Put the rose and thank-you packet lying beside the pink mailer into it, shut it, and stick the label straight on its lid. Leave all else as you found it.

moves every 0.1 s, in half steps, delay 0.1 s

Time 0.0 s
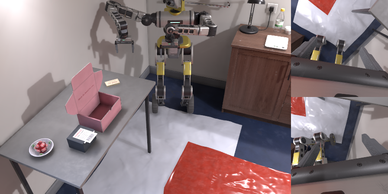C540 R450771720500600500400500506110e425707786 L533767688500600500400500506110e604722698

hold
R500496500 L500496500
R500486500e500486500 L500486500e500486500
R500472500e500470500 L500472500e500472500
R500460500e500460500 L500460500e500460500
R500452500e500458500 L500452500e500456500
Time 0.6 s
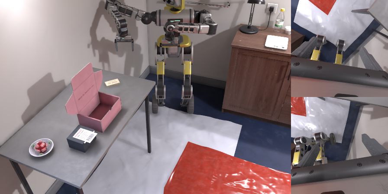C540 R450767720500600500400500506110e425703787 L533762688500600500400500506110e604719698

R500448500e501456501 L500448500e500454500
R500454500e500458500 L500456500e500456500
R500458500e500458500 L500458500e500456500
R500460500e500458500 L500458500e500458500
R500460500e500458500 L500460500e500460500
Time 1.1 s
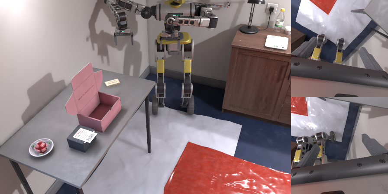C540 R450754720500600500400500506110e425692787 L533749688500600500400500506110e604707698

R500458500e500458500 L500458500e500460500
R500460500e500460500 L500460500e500460500
R500462500e500462500 L500462500e500460500
R500464500e500462500 L500464500e500462500
R500462500e500462500 L500462500e500462500
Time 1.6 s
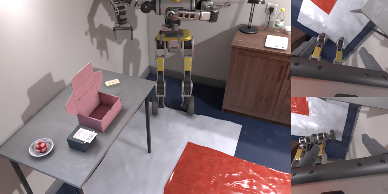C540 R450743720500600500400500506110e425680787 L533738688500600500400500506110e604695698

R500468500e499462499 L500468500e501464499
R500480500e499468499 L500480500e501472499
hold
L500500500
L500498500
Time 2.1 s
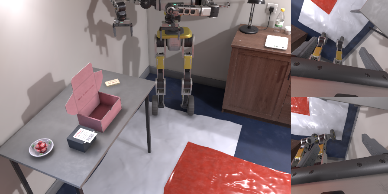C540 R450737720500600500400500506110e425672786 L533733688500600500400500506110e604688698

hold
hold
R500498500 B500500501
B501500507
B504500516
B506500527
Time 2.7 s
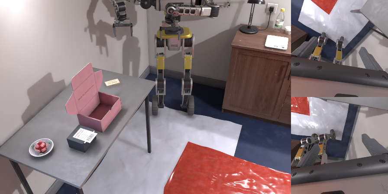C540 R451737719500600500400500506110e425672785 L534733688500600500400500506110e604688698

R501500496 B508500537
L501500499 B510501546
L503500500 B512501553
B514501561
B515500567
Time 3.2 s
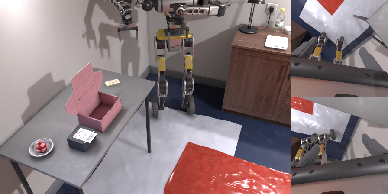C540 R460737703500600500400500493110e427672762 L547733683500600500400500493110e618688703

R501500499 B516501572
B517501576
B517501578
B517501579
B517502579
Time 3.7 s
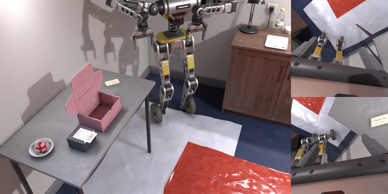C540 R491737670500600500407500464110e439673719 L579733677500600500407500464110e639688715

B517502577
B517501574
B516501569
B514501564
B512501557
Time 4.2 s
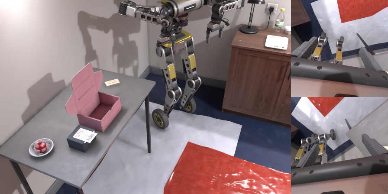C540 R528737648500600500421500439110e464673681 L610733680500600500421500439110e657688734

B511500550
R499500501 B509500541
B507500531
B505500521
R497498500 B502500511
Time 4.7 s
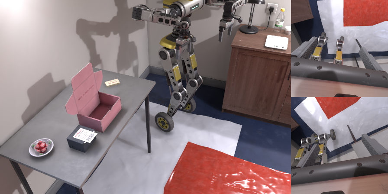C540 R551737641500600500432500426110e484672662 L627733686500600500432500426110e665688749

L497500497 B502500502
R497500500 B505500495
B511500490
B517500485
B523500480
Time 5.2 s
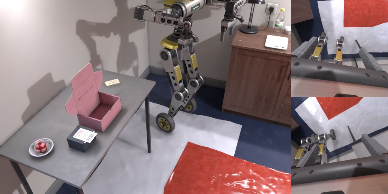C540 R555737640500600500434500425110e487672660 L630733685500600500434500425110e667688747

B528499475
B534499470
R499500499 B539499465
B543498460
B548498457
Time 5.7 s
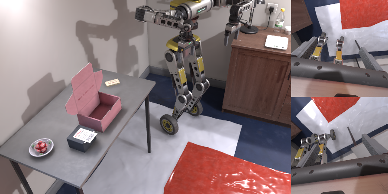C540 R554737629500600500426500432110e489672657 L634733667500600500426500432110e676688725

L499500499 B552498453
B556498449
B560497446
L499500499 B563496443
B566496441
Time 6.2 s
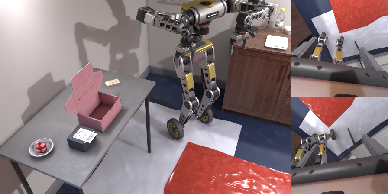C540 R550737612500600500415500447110e491672652 L636733634500600500415500447110e688688683

B568496439
B570496437
B571496435
R497502500 B572496434
B573495434
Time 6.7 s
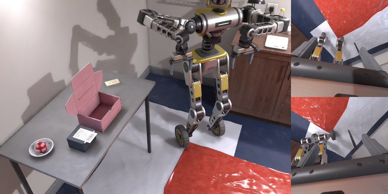C540 R542737593500600500406500466110e492672644 L630733597500600500406500466110e691688628

B573495434
R500500500 B573496434
B572496435
B570496436
B569496438
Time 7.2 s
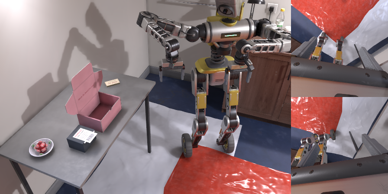C540 R526737572500600500400500494110e492672635 L611733551500600500400500494110e680688570

B567496439
B564496442
B561497445
B558497448
R500500500 B554498451
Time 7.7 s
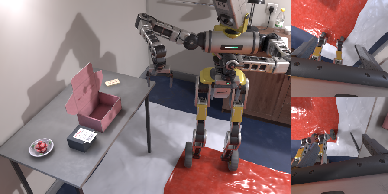C540 R508737558500600500401500516110e489672627 L587733519500600500401500516110e658688521

B549498455
B545498459
B541498463
R500500500 B536499467
B530500472
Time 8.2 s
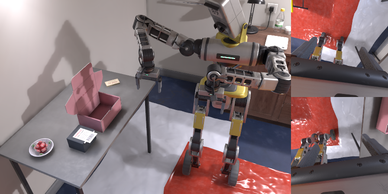C540 R493737551500600500405500533110e486672622 L564733499500600500405500533110e635688489

B525500477
B520500483
R501500499 L503500500 B514500488
L503500500 B508500493
B503500495
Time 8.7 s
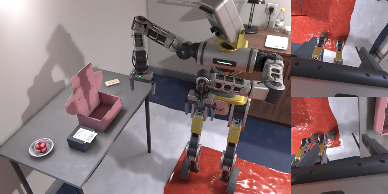C540 R486737548500600500408500540110e485672620 L553733490500600500408500540110e623688475

B505500489
B511499476
R497502500 B518499461
L496502499 B524499448
R499500501 B529499438
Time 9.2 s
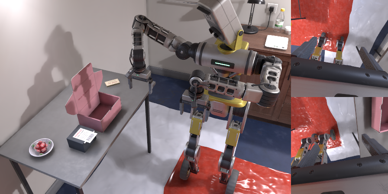C540 R482737553500600500412500547110e486672624 L544733490500600500412500547110e613688470

B531498432
L497500500 B532498430
B532498431
B530498435
B526498443
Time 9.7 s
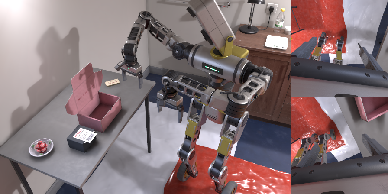C540 R471737570500600500426500567110e493672638 L515733493500600500426500567110e576688456

B520499455
L503500500 B514500468
B507500483
R501498499
R501500499 L501498499
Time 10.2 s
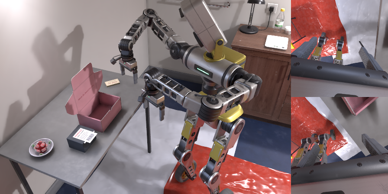C540 R466737581500600500437500578110e499672645 L499733499500600500437500578110e554688453

hold
hold
hold
hold
B501500498
B503500492
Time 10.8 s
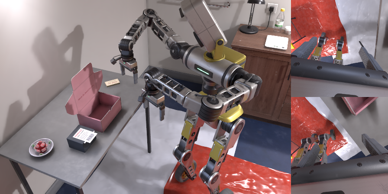C540 R466737581500600500437500578110e498672645 L499733499500600500437500578110e554688453

B507500483
B512500474
R499500501 B516499465
B520499457
L499500501 B523499450
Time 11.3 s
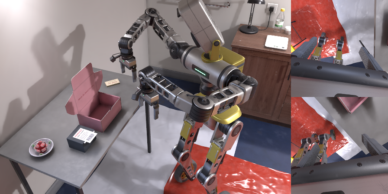C540 R465737587500600500443500582110e502672648 L492733502500600500443500582110e543688453

L499500501 B525499443
L499500501 B528498437
B531498431
R500502503 B533498427
B534498424
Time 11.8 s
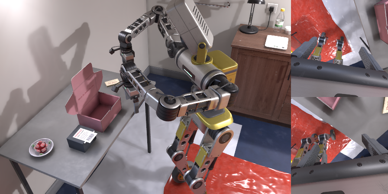C540 R464737605500600500463500593110e513672656 L470732517500600500463500593110e509688457

B535497421
B535497419
B536497419
B536498419
B535498421
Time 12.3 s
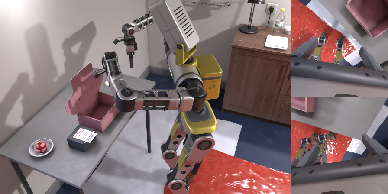C540 R467737627500600500490500599110e531672663 L450733540500600500490500599110e467688474

B534497423
L501500501 B533497427
B531498431
B528499437
B525499443
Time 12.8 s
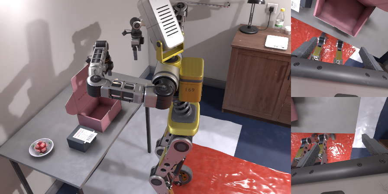C540 R479737650500600500521500598110e549672664 L435733573500600500521500598110e434688502

B522499449
R500500500 B519499456
R499500499 B516499465
L500500497 B512500474
B508500482
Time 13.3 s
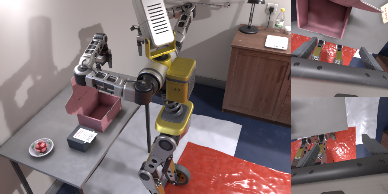C540 R488737661500600500539500592110e560672663 L431733593500600500539500592110e417688523

R499500499 B504500491
hold
L499500499
hold
hold
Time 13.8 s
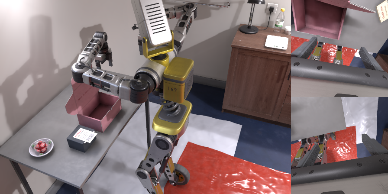C540 R490737663500600500542500591110e561672662 L431733597500600500542500591110e414688527

hold
R497498503500500508460 L501488487503500481480
R493498507497500519460 L500472473509500460500
R482502508493500529463 L492456455519504444500
R471508508488500537500 L482446443527508435500
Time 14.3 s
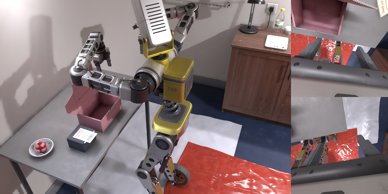C540 R489737663493600499542504591074e564672661 L431730594514599503541491591090e412690522

R459520500482498543500 L470446435537514439500
R449534497478496548500 L464452429546518450500
R442544496477494546500 L457466426549518467500
R439548499479496543500 L450480424552516482500
R438550503488496537500 L443496423551512500500
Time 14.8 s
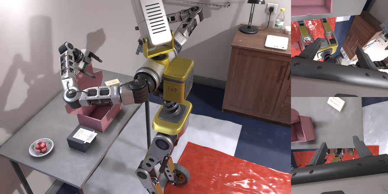C540 R479743664459590484534532589068e570678659 L424717578559576527537445575090e408705496

R439550507494496533500 L436512422547508516500e522524404
R444548505498492526500 L429526424538500529500
R446544505504488520500 L423534427529494537500
R449538505508486512500 L416540429518490543500
R451534504510484509500 L410546432508486545500
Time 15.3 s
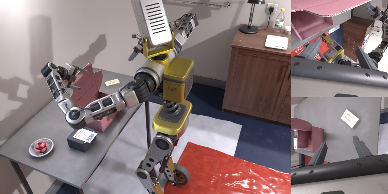C540 R461757665435570472513547587068e563692667 L404720555551566555551425542090e415712470

R452532502512480505500 L405548435498482544500
R453532501513478501500 L402550435492478541500
R456534501514478497500 L402554438487476535500
R460538499515480495500 L402558441483476528500
R460544499517480491500 L405564443480474522500
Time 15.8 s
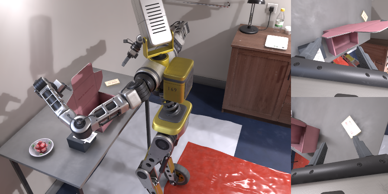C540 R448767665438571468495537593068e550706671 L379734537512580559568450554090e422712458

R462550498516480485500 L408570446477472517500e496498504
R463556496518480484500 L416578450476470511500e489502515
R464558495520480481500 L421584455476468505500
R466560493523480478500 L433594458475468501500
R466560493526480475500 L442600460472468498500
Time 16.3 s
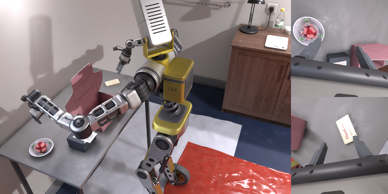C540 R438781664455584470480524595068e532718672 L354754522487591540556473578090e421713460

R464558495530478473500 L451604461470468497500
R464552497531478474500 L462602465470468494500
R469538499530482479500 L475586471473474494500
R477522501525486485500 L486560479479482497500
R489510503514494491500 L494530489487490499500
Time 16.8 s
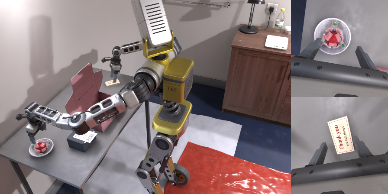C540 R428795663480597488464504593068e509725667 L342780511484598511531495595090e416720474

Re489494498
L501500501
hold
R500502500 L500504500
R500516500 L494518497
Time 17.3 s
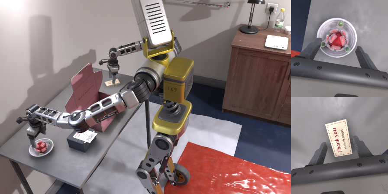C540 R427796663484599493462500592068e505724666 L342784510484599505527500596090e415721477

R499530501 L491532495
R499530501501498501500 L496542496
R500520500 L499542499
R500508500500500500500 L500534500
R500502500 L499522501
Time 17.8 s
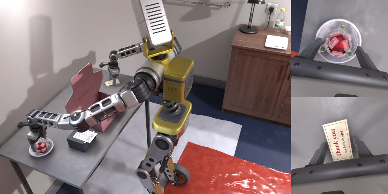C540 R427802663484599494461500592068e505727665 L340792509484599505527500596090e415724481

L500512500
hold
hold
R500500500500500500497 L500500500500500500497
L500500500500500500496
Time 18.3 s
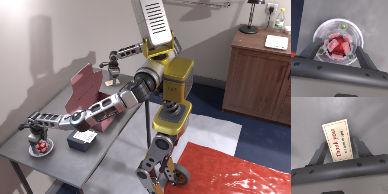C540 R427802663484599494461500592068e504727665 L340796509484599505527500596090e415725482

R500500500500500500497
L500500500
R500500500500500500497
hold
R500500500500500500497 L500500500500500500497
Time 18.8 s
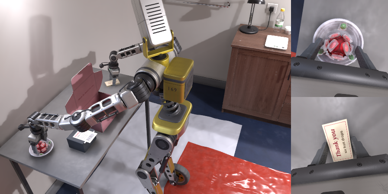C540 R427802664484599494461500592059e504727665 L340796509484599505527500596086e415725482

hold
R500500500500500500497 L500500500500500500497
hold
L500500500500500500497
hold
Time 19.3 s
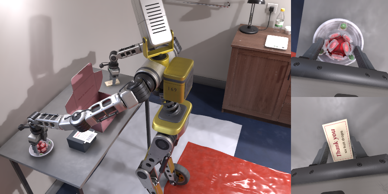C540 R427802664484599494461500592054e504727665 L340796509484599505527500596077e415725482

R500500500500500500497 L500500500500500500497
R500500500500500500496
R500500500500500500508 L500500500500500500497
hold
R500496500 L500496500
R500474500 L500474500
R499446501 L500446500
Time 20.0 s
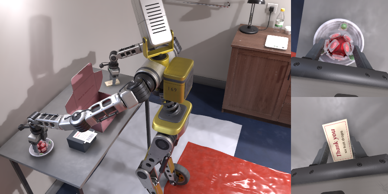C540 R427802663484599493461500592054e504727665 L340796509484599505527500596073e415725482

R499418501 L500418500
R500400500 L500398500e494456471
R500398500 L500398500e495454476
R501414499 L501414499
R501450499 L500450500
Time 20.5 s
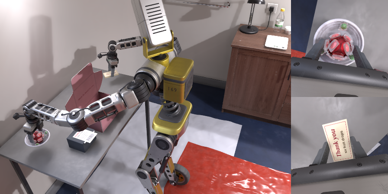C540 R427783664484598494461499592054e507719669 L340776509483598505527500596073e414716475

hold
L500500500
hold
hold
R500500500
B495500500
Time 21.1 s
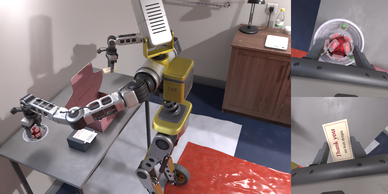C540 R427774664484599494461500592054e508716669 L340767509484599505527500596073e414714474

B483500500
B468500499
B459500498
B461500498
B473500499
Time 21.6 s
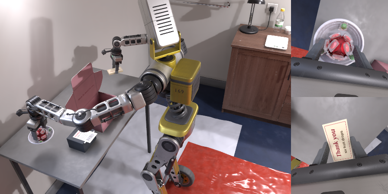C540 R435774660484599493462500592054e518716664 L349767506484599505527500596073e424714470

hold
hold
hold
hold
hold
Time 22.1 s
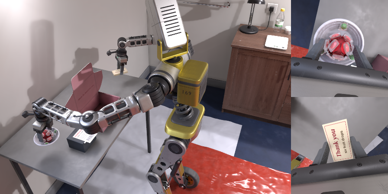C540 R444774656484599494462500592054e525716662 L357768502484599505528500596073e431714467

hold
hold
R493500466500510500500
R487498428500522500500
R481496399500532500500
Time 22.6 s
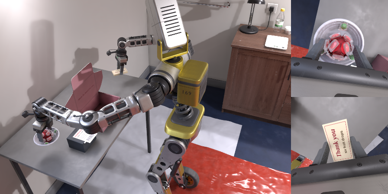C540 R443774654484598494465500594054e524717661 L357767502484599505528500596073e430714467

R478494382500538500500
R476492375500542500500
R473490375500542500500e433510463
R469492377499542499500e424510453
R463494380497544500500e418514439
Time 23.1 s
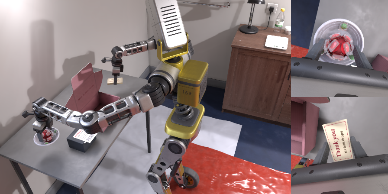C540 R437772622483599500499499600054e511720655 L357767502484599505528500596073e430714467

R456502382499544501500e416514426
R451508388500542500500
R452512405500534500500
R458512427499526501500
R478508461499514501500
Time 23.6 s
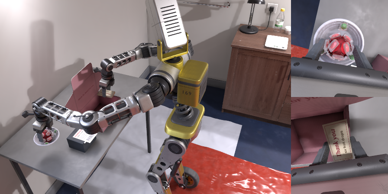C540 R425773592485599506536500593054e490724634 L357767502484599505528500596073e430714467

R494502489
hold
R500500500500500500500
hold
R500504500
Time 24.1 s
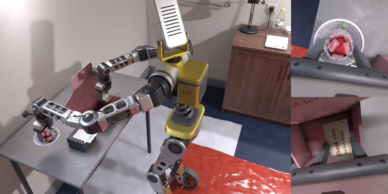C540 R423774587484599507542500591054e486724629 L357767502484599505528500596073e430714467

R497530503504500498500
R496560504507500498500
R494578503507500498500
R494582503506500497500
R496576502504500498500
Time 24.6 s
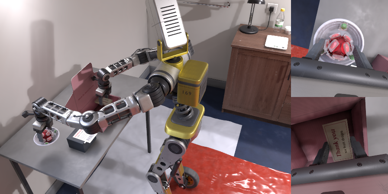C540 R422785587486598511542496590054e486729625 L357767502484599505528500596073e430714467

R499564501e501518482
R500546500
R500530500
R500514500
hold
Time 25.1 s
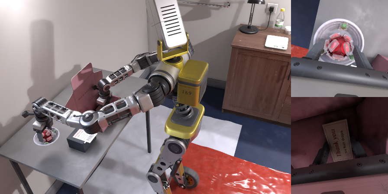C540 R421801587487598513542494590054e487734621 L357767502484599505528500596073e431714467

R500500500
hold
R500500500500500500510
hold
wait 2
R500496500 L503500503
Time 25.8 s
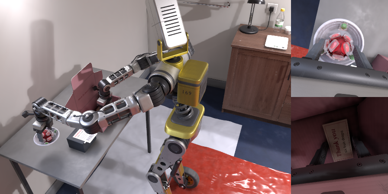C540 R421801587487598513542494590064e487734620 L357767502484599505528500596073e431714467

R500476500 L519504512
R500450500 L538508524500502500500
R500428500 L558508534500504500500
R501414501500496500500 L570506542500506500500
R503410508497478503500 L577504543500506500500
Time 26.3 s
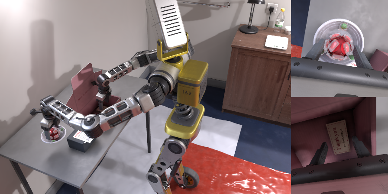C540 R421789587486598513542494591064e486730623 L367769508483599505530500596073e433715463

R508412518493462507500e517462559 L580500546
R516410533490452508500e532458575 L580494546501504499500
R523408548490446508500e543458580 L579492547501506499500
R527410562489444506500 L575490552500506500500
R527416571487446505500 L571490556499506499500
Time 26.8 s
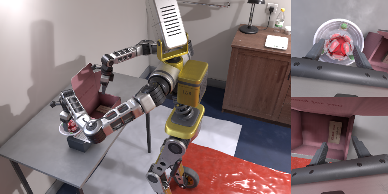C540 R425764596477597498503502600064e492720639 L388768521483598506534500594073e436717457

R523424578486446506500 L565490562500506497500e488502525
R518434581485446508500 L560490568501506499500e485502535
R508448578486448512500 L552492574500504500500
R495462571488448519500 L545498579500504500500
R481480559488448525500 L538502583500504500500
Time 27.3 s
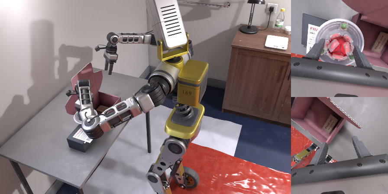C540 R430746617476593474454512588064e508713655 L405766539484599506539500592073e433719465

R474496547490450526500 L531504585500504500500
R468510533491450527500 L527506587501504499500
R467516524493450526500 L521506584501504499500
R472520515494454522500 L516506571
R478516510494460516500 L512506555500502500500
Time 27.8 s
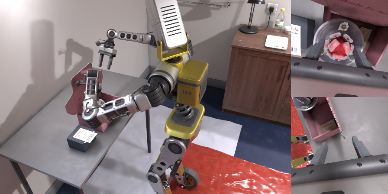C540 R422746627472583452417504556064e509716655 L412767562485599507542500591073e429723485

R487510505498476509500 L506504529
hold
R500500500501498501500 L500498500
hold
hold
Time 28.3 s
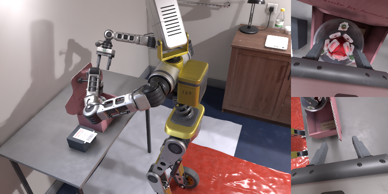C540 R420748628475581447409500542064e504717651 L413768568485599507542500591073e429723493

L499532501e501506499
L497564503
L496582502
L497582503
L500574500
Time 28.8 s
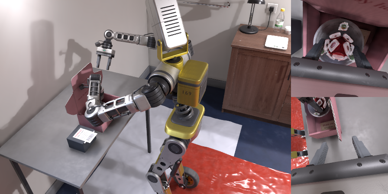C540 R420748628475581447409500542064e504717652 L412781568485599507542500591073e430727493

L500562500
L500546500
L500530500
L500514500500498500500
L500504500
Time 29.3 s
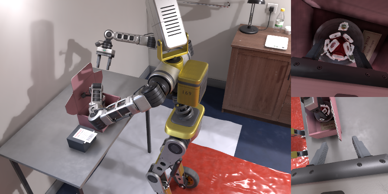C540 R420748628475581447409500542064e504717652 L412795568485599507542500591073e433734494

hold
hold
L500500500500500500513
hold
hold
hold
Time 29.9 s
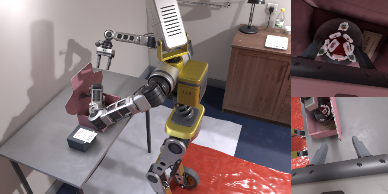C540 R420748628475581447409500542064e504717652 L412795568485599507542500591086e434734494

L500484500
L500460500
L499436499501506501500e485468489
L497420494504516501500
L489418476507532501500
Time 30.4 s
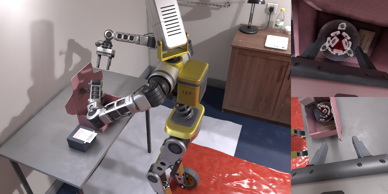C540 R420748628475581447409500542064e504717652 L412785568484598508545499589086e432730493

L478428450508548500500
L465438425507556498500
L456446411508558497500
L449452405511558497500
L445454403513556498500
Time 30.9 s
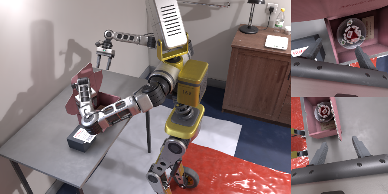C540 R420748628475581447409500542064e504716651 L404767551493597522580492559086e431721473

L441454416517554499500
L439456433523554505500
L441458457526554507500
L447464478527554509500
L453468501527556509500
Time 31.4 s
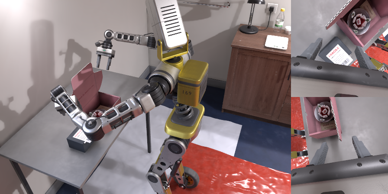C540 R420748628475581447409500542064e504716651 L388754532507591542599488510086e435715458

L458474516526556510500
L464480524523552510500
L471484525519548509500
L481492518512536505500
L492496509504516504500
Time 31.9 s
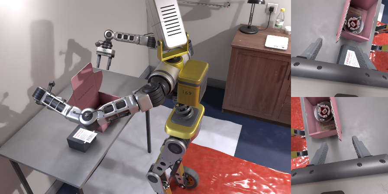C540 R420748628475581447409500542064e504716651 L378748537524581554592498461086e429714472

hold
hold
hold
hold
R494512492500500500460 L500514508500500500460
R491524483500500500460 L502528515500502500460
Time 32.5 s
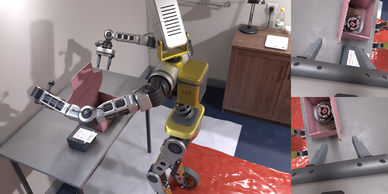C540 R420748628475581447409500542064e504716652 L378748538525581553591500458086e428713476

R489532482500500500460 L505532518500502500460
R491530483500500500488 L508528518500500500463
R492528482 L508526518e501508501
R494524483 L506524517
R495516490 L505514510
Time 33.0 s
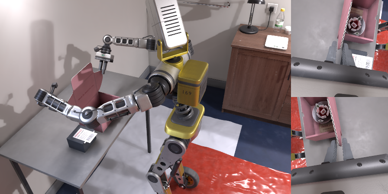C540 R417756624475581447409500542016e502720649 L379756542525581553591500457016e428716478

hold
hold
hold
R500500500500500500497 L500500500500500500497
L500500500500500500497
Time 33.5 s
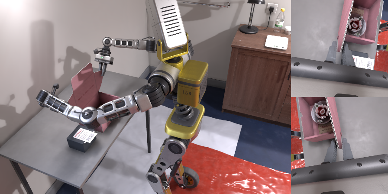C540 R417758622475581447409500542016e502721648 L380757543525581553591500458016e428717478

R500498500500500500497 L500500500500500500497
hold
R500500500500500500497 L500500500500500500497
hold
R500500500500500500497 L500500500500500500497
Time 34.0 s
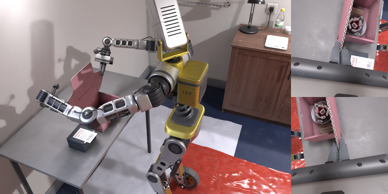C540 R417757622475581447409500542004e502721648 L380757543525581553591500458003e428717478

hold
R501500499500504500500 L500500500500498500500
R508500494500518500500 L508500497500482500506
R517500491500534500500e547508529 L518500495500466500500
R522500485500544500506e557506533 L527500492500456500500
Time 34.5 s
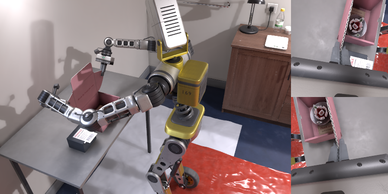C540 R418757622470581449414500551002e505722650 L381757543520581555594500466002e429718475

R523500481500548500500 L529500494500452500500
R520500478500550500500 L530500497500450500500
R519500476499550499500 L530500500499450499500
R517500475500550497500 L530500503499450499500
R514500472500550497500 L530500506499450499500
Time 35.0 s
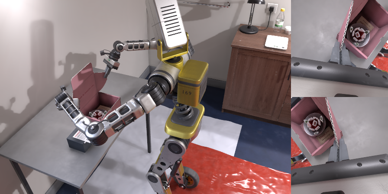C540 R424757616450581468445500584003e518724657 L389758542493581558599500512003e438719456

R511502473499550499500 L529500510499450499500
R509502473500550500500 L527500511500450500500
R506500470500548500500 L528500514501452499500
R503500470499548499500 L526500516501452499500
R500500470499550499500 L524502519501450499500
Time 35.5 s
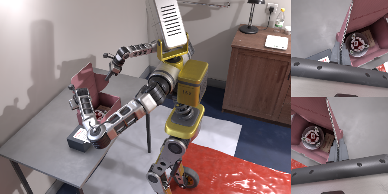C540 R426757609441581494490500599003e517726655 L396757545467581548583501556003e441719451

R497502470500550500500 L521502522501450499500e481514539
R496502469500550503500 L519502523501452501500e480520549
R497504470500548506500 L521504522504452504500
R503512470503542514500 L525512517510458512500
R509520473508534524500e481528464 L529520510514466523500
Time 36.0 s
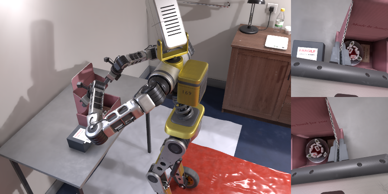C540 R426758601442578523536500593003e504732644 L402758550446578530549500587003e437725461

R517528478514520535500e505530480 L530528500519480533500
R525536485519508542500e525536493 L527534492520492540500
R526540489520498543500e535536500 L523538486520502543500
R522542493522494541500e535534500 L519540485519506544500
R518540495522496539500e528530496 L515538489516506542500
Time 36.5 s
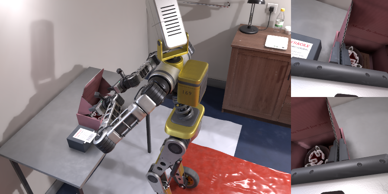C540 R432767596422548539546502589003e506741639 L410767549420548535539498592003e444736459

R514534497519496533500 L512532492513504533500
R508520497511498518500 L507518495507502520500
L503506500502500507500
R500500500
hold
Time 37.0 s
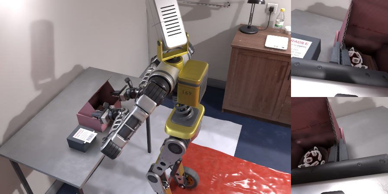C540 R434773595413528542544501590003e511746637 L412773547413528540541499591003e451742455

R500500500500500500540
R500500500500500500540
R500500500500500500540
R499500501500500500540
R499500501500500500533
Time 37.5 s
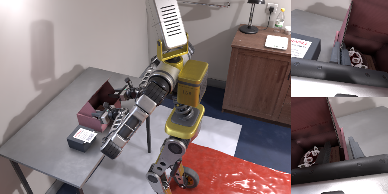C540 R434773595413528542544501590062e511746637 L412773548413528540541499591003e451742456

hold
R504498498
R528490487
R550484475501498499500
R550476475504490490500e506494508
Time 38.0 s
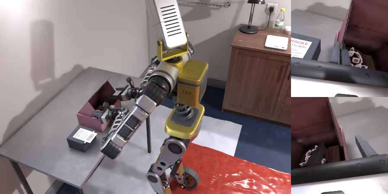C540 R437772594413528542544501590080e512747637 L412773548413528540541499591003e451742456

R534470480509480478500e497476521
R514458488514472467500e486456533
R497444494518468460500e478440536
R489434498519466458500e469426534
R487432496519466458500e464422527
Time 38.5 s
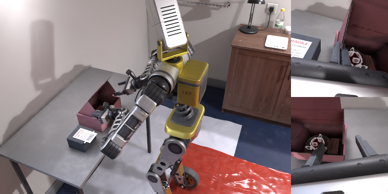C540 R444760590416547526519481596080e510739644 L412773548413528540541499591003e451742456

R487430496519466455500e463420517
R487430494518466454500e461418507
R485432492518466454500
R485436489515466454500
R484440488513466453500
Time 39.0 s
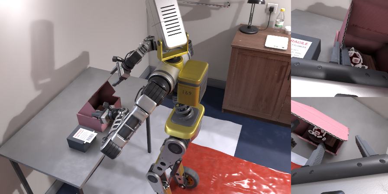C540 R440740588435575513477465591080e500717648 L412773548413528540541499591003e451742456

R481444485512464454500
R475452483509462454500
R467464483506462454500e461434462 Le499500501
R455480486505460459500e463442455 Le499500501
R446494488502458462500
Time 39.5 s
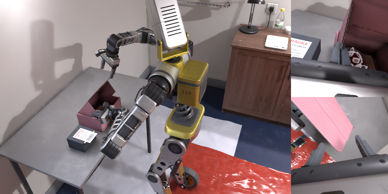C540 R432727584470595504435477572080e488699640 L412773548413528540541499591003e451742456

R439514493503460464500
R433530496501462469500
R454544494500470476500
R485552489502480486500
R514554488503490494500
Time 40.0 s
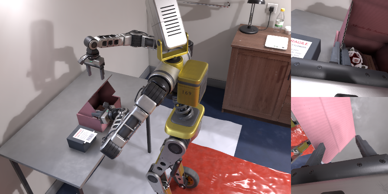C540 R419734581499600500411499545080e478695622 L412773547413528540541499591003e451742456

R529554486
R532556486
R528564487
R515568495
R499568501
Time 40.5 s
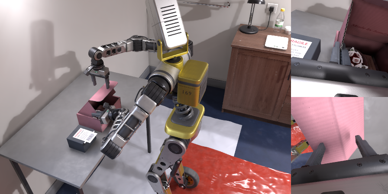C540 R425748578500600500410500543080e479704624 L412773548412527540541499591003e451742456

R485562508500500503500e503522500
R475552512503500506500
R479532514509500519500
R489514506516500533500
R497504503514500529500
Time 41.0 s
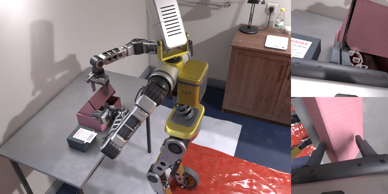C540 R421760579491600504410490542080e480709624 L412773547413528540541499591003e451742456

hold
R497502503503502506500 L500498500
hold
hold
R499500501499500501468 L501498501501502501512
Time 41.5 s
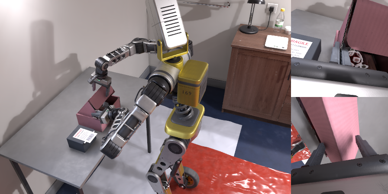C540 R421760580482598509411480542080e481709627 L412773547413529539541500591003e451742456

hold
R499502501 L501500499501500501500
hold
hold
L519496491
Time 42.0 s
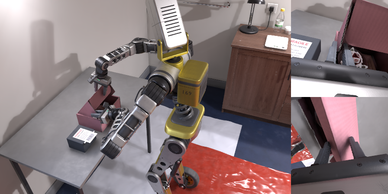C540 R421760580481598508412479542049e481709627 L412772547413528540541499591015e451742456

L548486477
L561480472496502502500
L557482473489504506500e512494481
R500506500503500503500 L541490473475508512500e504488484
R503512500506498511500 L524496473458512519500e498484485
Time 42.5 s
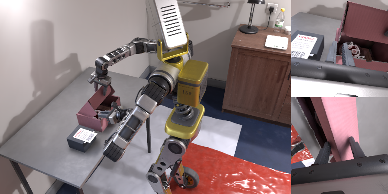C540 R421760580481598509412479542049e481709627 L425769541413528540543506590015e454741451

R507518498508496515500 L509500473449516524500
R510522498508498518500 L503504470447516525500
R510522498509500519500 L501508466449516524500
R510522498509500519500 L498508463449516524500
R508522497509500517500 L494508462449516524500
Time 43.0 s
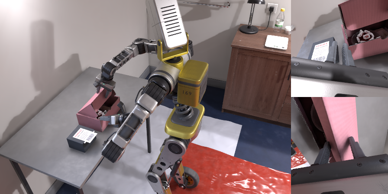C540 R423764579465592516416462538049e483711630 L427769533413527540548555568015e454735445

R508524497509500517500 L494510462449516524500
R508524497508500518500 L495510463447516525500e502466477
R508524497508500518500 L497508462446516524500e502466480
R508524497506500514500 L498508463447516522500
R511524497503500508500 L498508463449516524500
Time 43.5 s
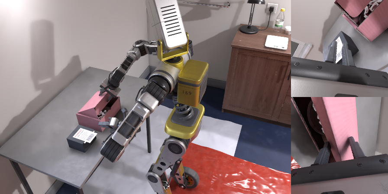C540 R425769578450583523424445535049e484715630 L426771522413528540539589524015e455726438

R511522497500500497500 L498508463447516525500
R511520497495500487500 L500508465449516524500
R508516497491500481500 L501506466449516524500
R507512498490500478500 L500506467449516524500
R504508498494500483500 L500506467450516522500
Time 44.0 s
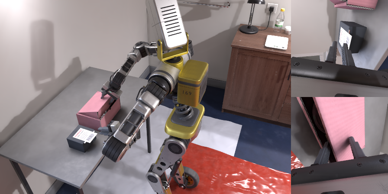C540 R428773577456587520420451536049e484717630 L426773512413527540517595473015e459719433

L499506469457514520500
L499504480471508514500
hold
hold
hold
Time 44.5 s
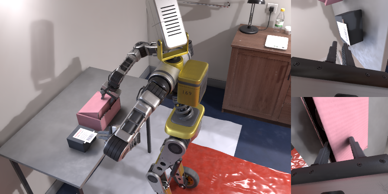C540 R428774577460590518418456537049e484717630 L426774507413528540503585447015e461715430

hold
L499500501500502500500
hold
L497500500500500500500
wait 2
R510506498494500486519 L497506500510498498516
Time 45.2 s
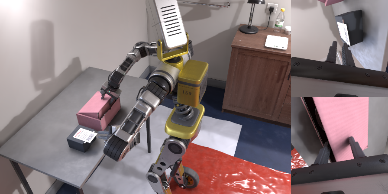C540 R428774577460590518418456537049e484717630 L426774507413528540502585447015e461714430

R518510495487500472500 L496512502518496495500
R517514494484502464500 L494516503522494493500
R513516495483500463500e495502490 L493516502524494495500
R508518497484500464500e495500490 L493516502524494495500
R507518498486500468500e492510482 L493518502524494495500
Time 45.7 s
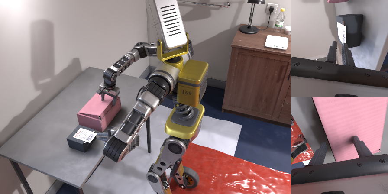C540 R431776576482598508411480541068e484718629 L424777508412524541507592461015e460717431

R510514495488500475500e495514485 L493516502524494495500
R513512495492500482500e500506494 L492516503524494495500
R513510495495500490500e498504496 L489516503524494495500
R508510497498500496500e500508497 L485516505522496496500
R506508497 L478512510517498496500e488510513
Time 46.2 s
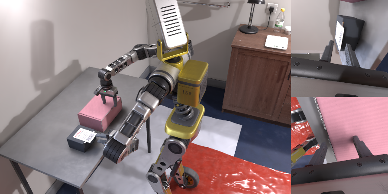C540 R434780574502600499409503541068e483720626 L422782508411519541514598486031e459723434

R501502499 L471506514508498497500
R499484501497500500500 L468502514504498498500
R493464510496500502500 L474502511
R479452538492502506500 L478500510
R465452563486502509500 L482500508
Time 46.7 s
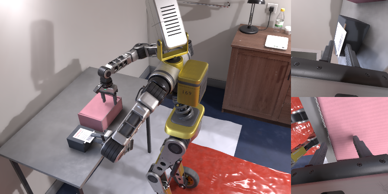C540 R433775576502600496409503541068e484719628 L414784512411517541516599493031e456725437

R457448577485500511500 L489500506
R457444577485500511500
R462450565486500509500
R470464551488500508500
R484480529
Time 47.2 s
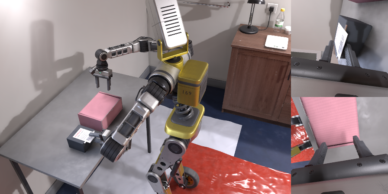C540 R423761595493598483409501542068e489714638 L412784513411517541516599493031e456725438

R495494509
hold
hold
R500500500500500500460 L500500500500500500470
R500500500500500500460
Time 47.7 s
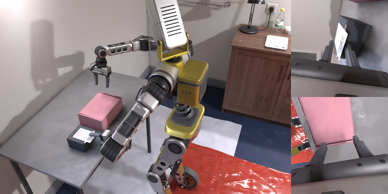C540 R421760597492598481409500542068e490713640 L412784513411517541516599493028e456725438

R500500500500500500460
R500500500500500500465
hold
hold
L500496500
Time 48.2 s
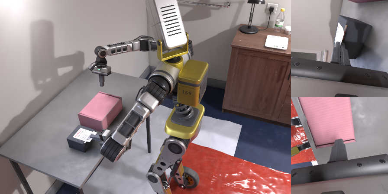C540 R421760597492598481409500541000e490713640 L412784513411517541516599493000e456725438

L496476502
L492454503
L492444503
L495442509
L503442535
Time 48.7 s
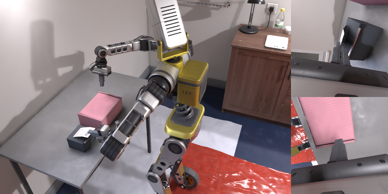C540 R421760597492598481409500541000e490713640 L411774513411517541516598493000e456720435

L513448566
L521464595e461550554
L528480612e451570583
L530488622e455580603
L530492622e464578613
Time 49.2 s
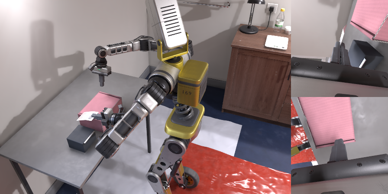C540 R421760597492598481409500541000e490713640 L416764536411517541516598493000e449728445

L530498622e476572621
L530502619e487562624
L528506606e498548612
L522508585e506534589
L512506549
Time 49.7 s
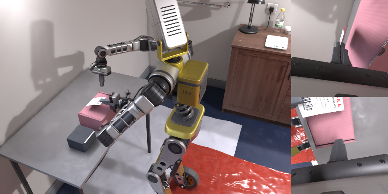C540 R421760597492598481409500541000e490713640 L423764565410517541515599493000e444746477

hold
hold
hold
L508518497
R498502496 L517534494500502500500
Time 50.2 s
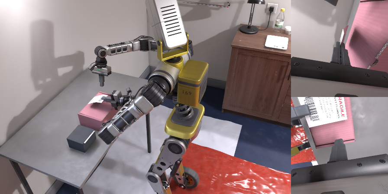C540 R421760597492598481409500541000e490713640 L424765571411517541515599493000e444748483

R485512472492500503500 L515538495
R468524446483500509500 L507536498
R457532431478502512500e481526467 L503534500
R454536426476502511500 L501532499
R462544438482500508500 L500518500
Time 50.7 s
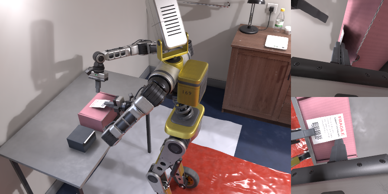C540 R415764587486595471409500542000e488717635 L427774570411517542516599493000e448751482

R474550457489500506500
R486548474
R494542486 L500500500
R497532494
R499524499
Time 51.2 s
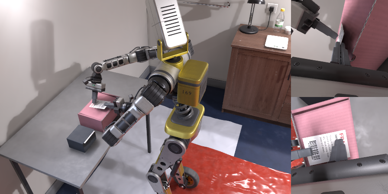C540 R409778576482591462409500542000e485724626 L427776570411517542516599493000e448752482

R500512500
hold
hold
L500496500500500500510
L504492498500500500509
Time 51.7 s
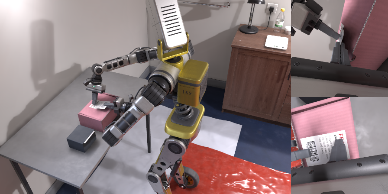C540 R409779576482591462409499542000e485725625 L427776570411517542515599493001e448752482

L525492488
L550492472e508508488
L547490454e506502473
R501508501 L527488441e502492453
R507498498 L498486425e497472429
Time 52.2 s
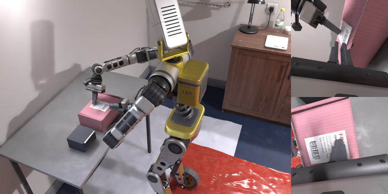C540 R409779576482591462409499542000e485726625 L436773563411517542516599493008e450753479

R517490494 L472484415e490452413
R537490483 L465482417e492444411
R550500478 L468484428500500500500e498448422
R536512484 L481490458e501466455
R513518495 L494496486
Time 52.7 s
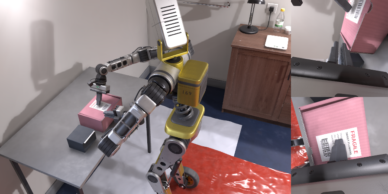C540 R417778573482591462409500542000e488727630 L429769542411517542516598492008e448741458

R500514500
R500508500
R506498497
R517490494
R536490484
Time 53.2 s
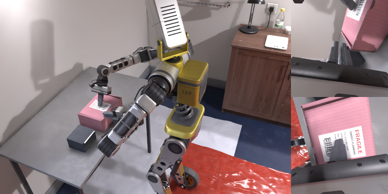C540 R419779572482591462409500542000e489728631 L429769542411517542516598493008e449739456

R548498477e517500523
R535512483e512506514
R511518494e506508503
R500514500499500499500
hold
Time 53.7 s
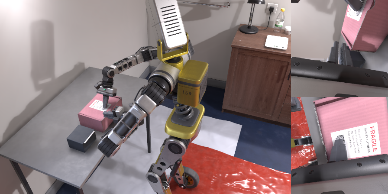C540 R426779568482591462409499542000e492729634 L429769542411517542516598493008e448740456

R499500501
R500490500
R500490500
R500494500
hold
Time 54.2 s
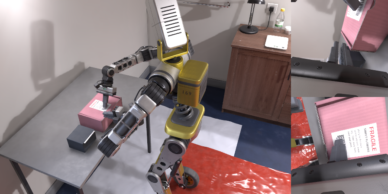C540 R426778568482591462409500542000e492728634 L429769542411517542516598493008e448740456

hold
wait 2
R502470504500500500540 L493490493500500500540
R506440511500500500540 L487480485500500500540
R524430530500500500540 L482470478500500500540
R541438551500500500540 L478464474500500500540
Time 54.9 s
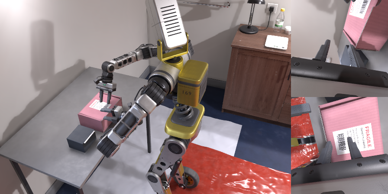C540 R427770570482591462409500542052e492725636 L427766539411517542516598493048e448737454

R551450566500500500540 L475460474500500500540
R557462571500500500530 L476460473500500500529
R554470568 L478466477
R545476557 L484476482
R526486534 L492488490
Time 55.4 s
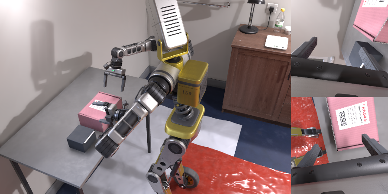C540 R440758586481591462410499543110e506720651 L422757533411518542516598492110e449727444

L497496497
hold
R500502500
hold
R500500500
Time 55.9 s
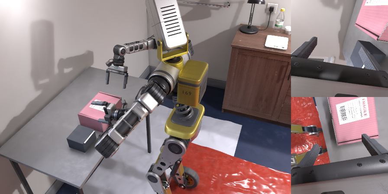C540 R443757591482591462409500543110e510719654 L420755532411517542516598493110e450725443

hold
hold
hold
hold
hold
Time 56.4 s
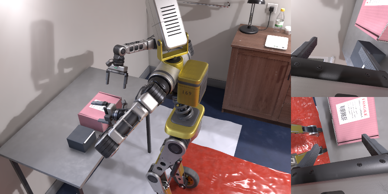C540 R443757591482591462410500543110e510719654 L420755532411517542516598493110e450725443

done
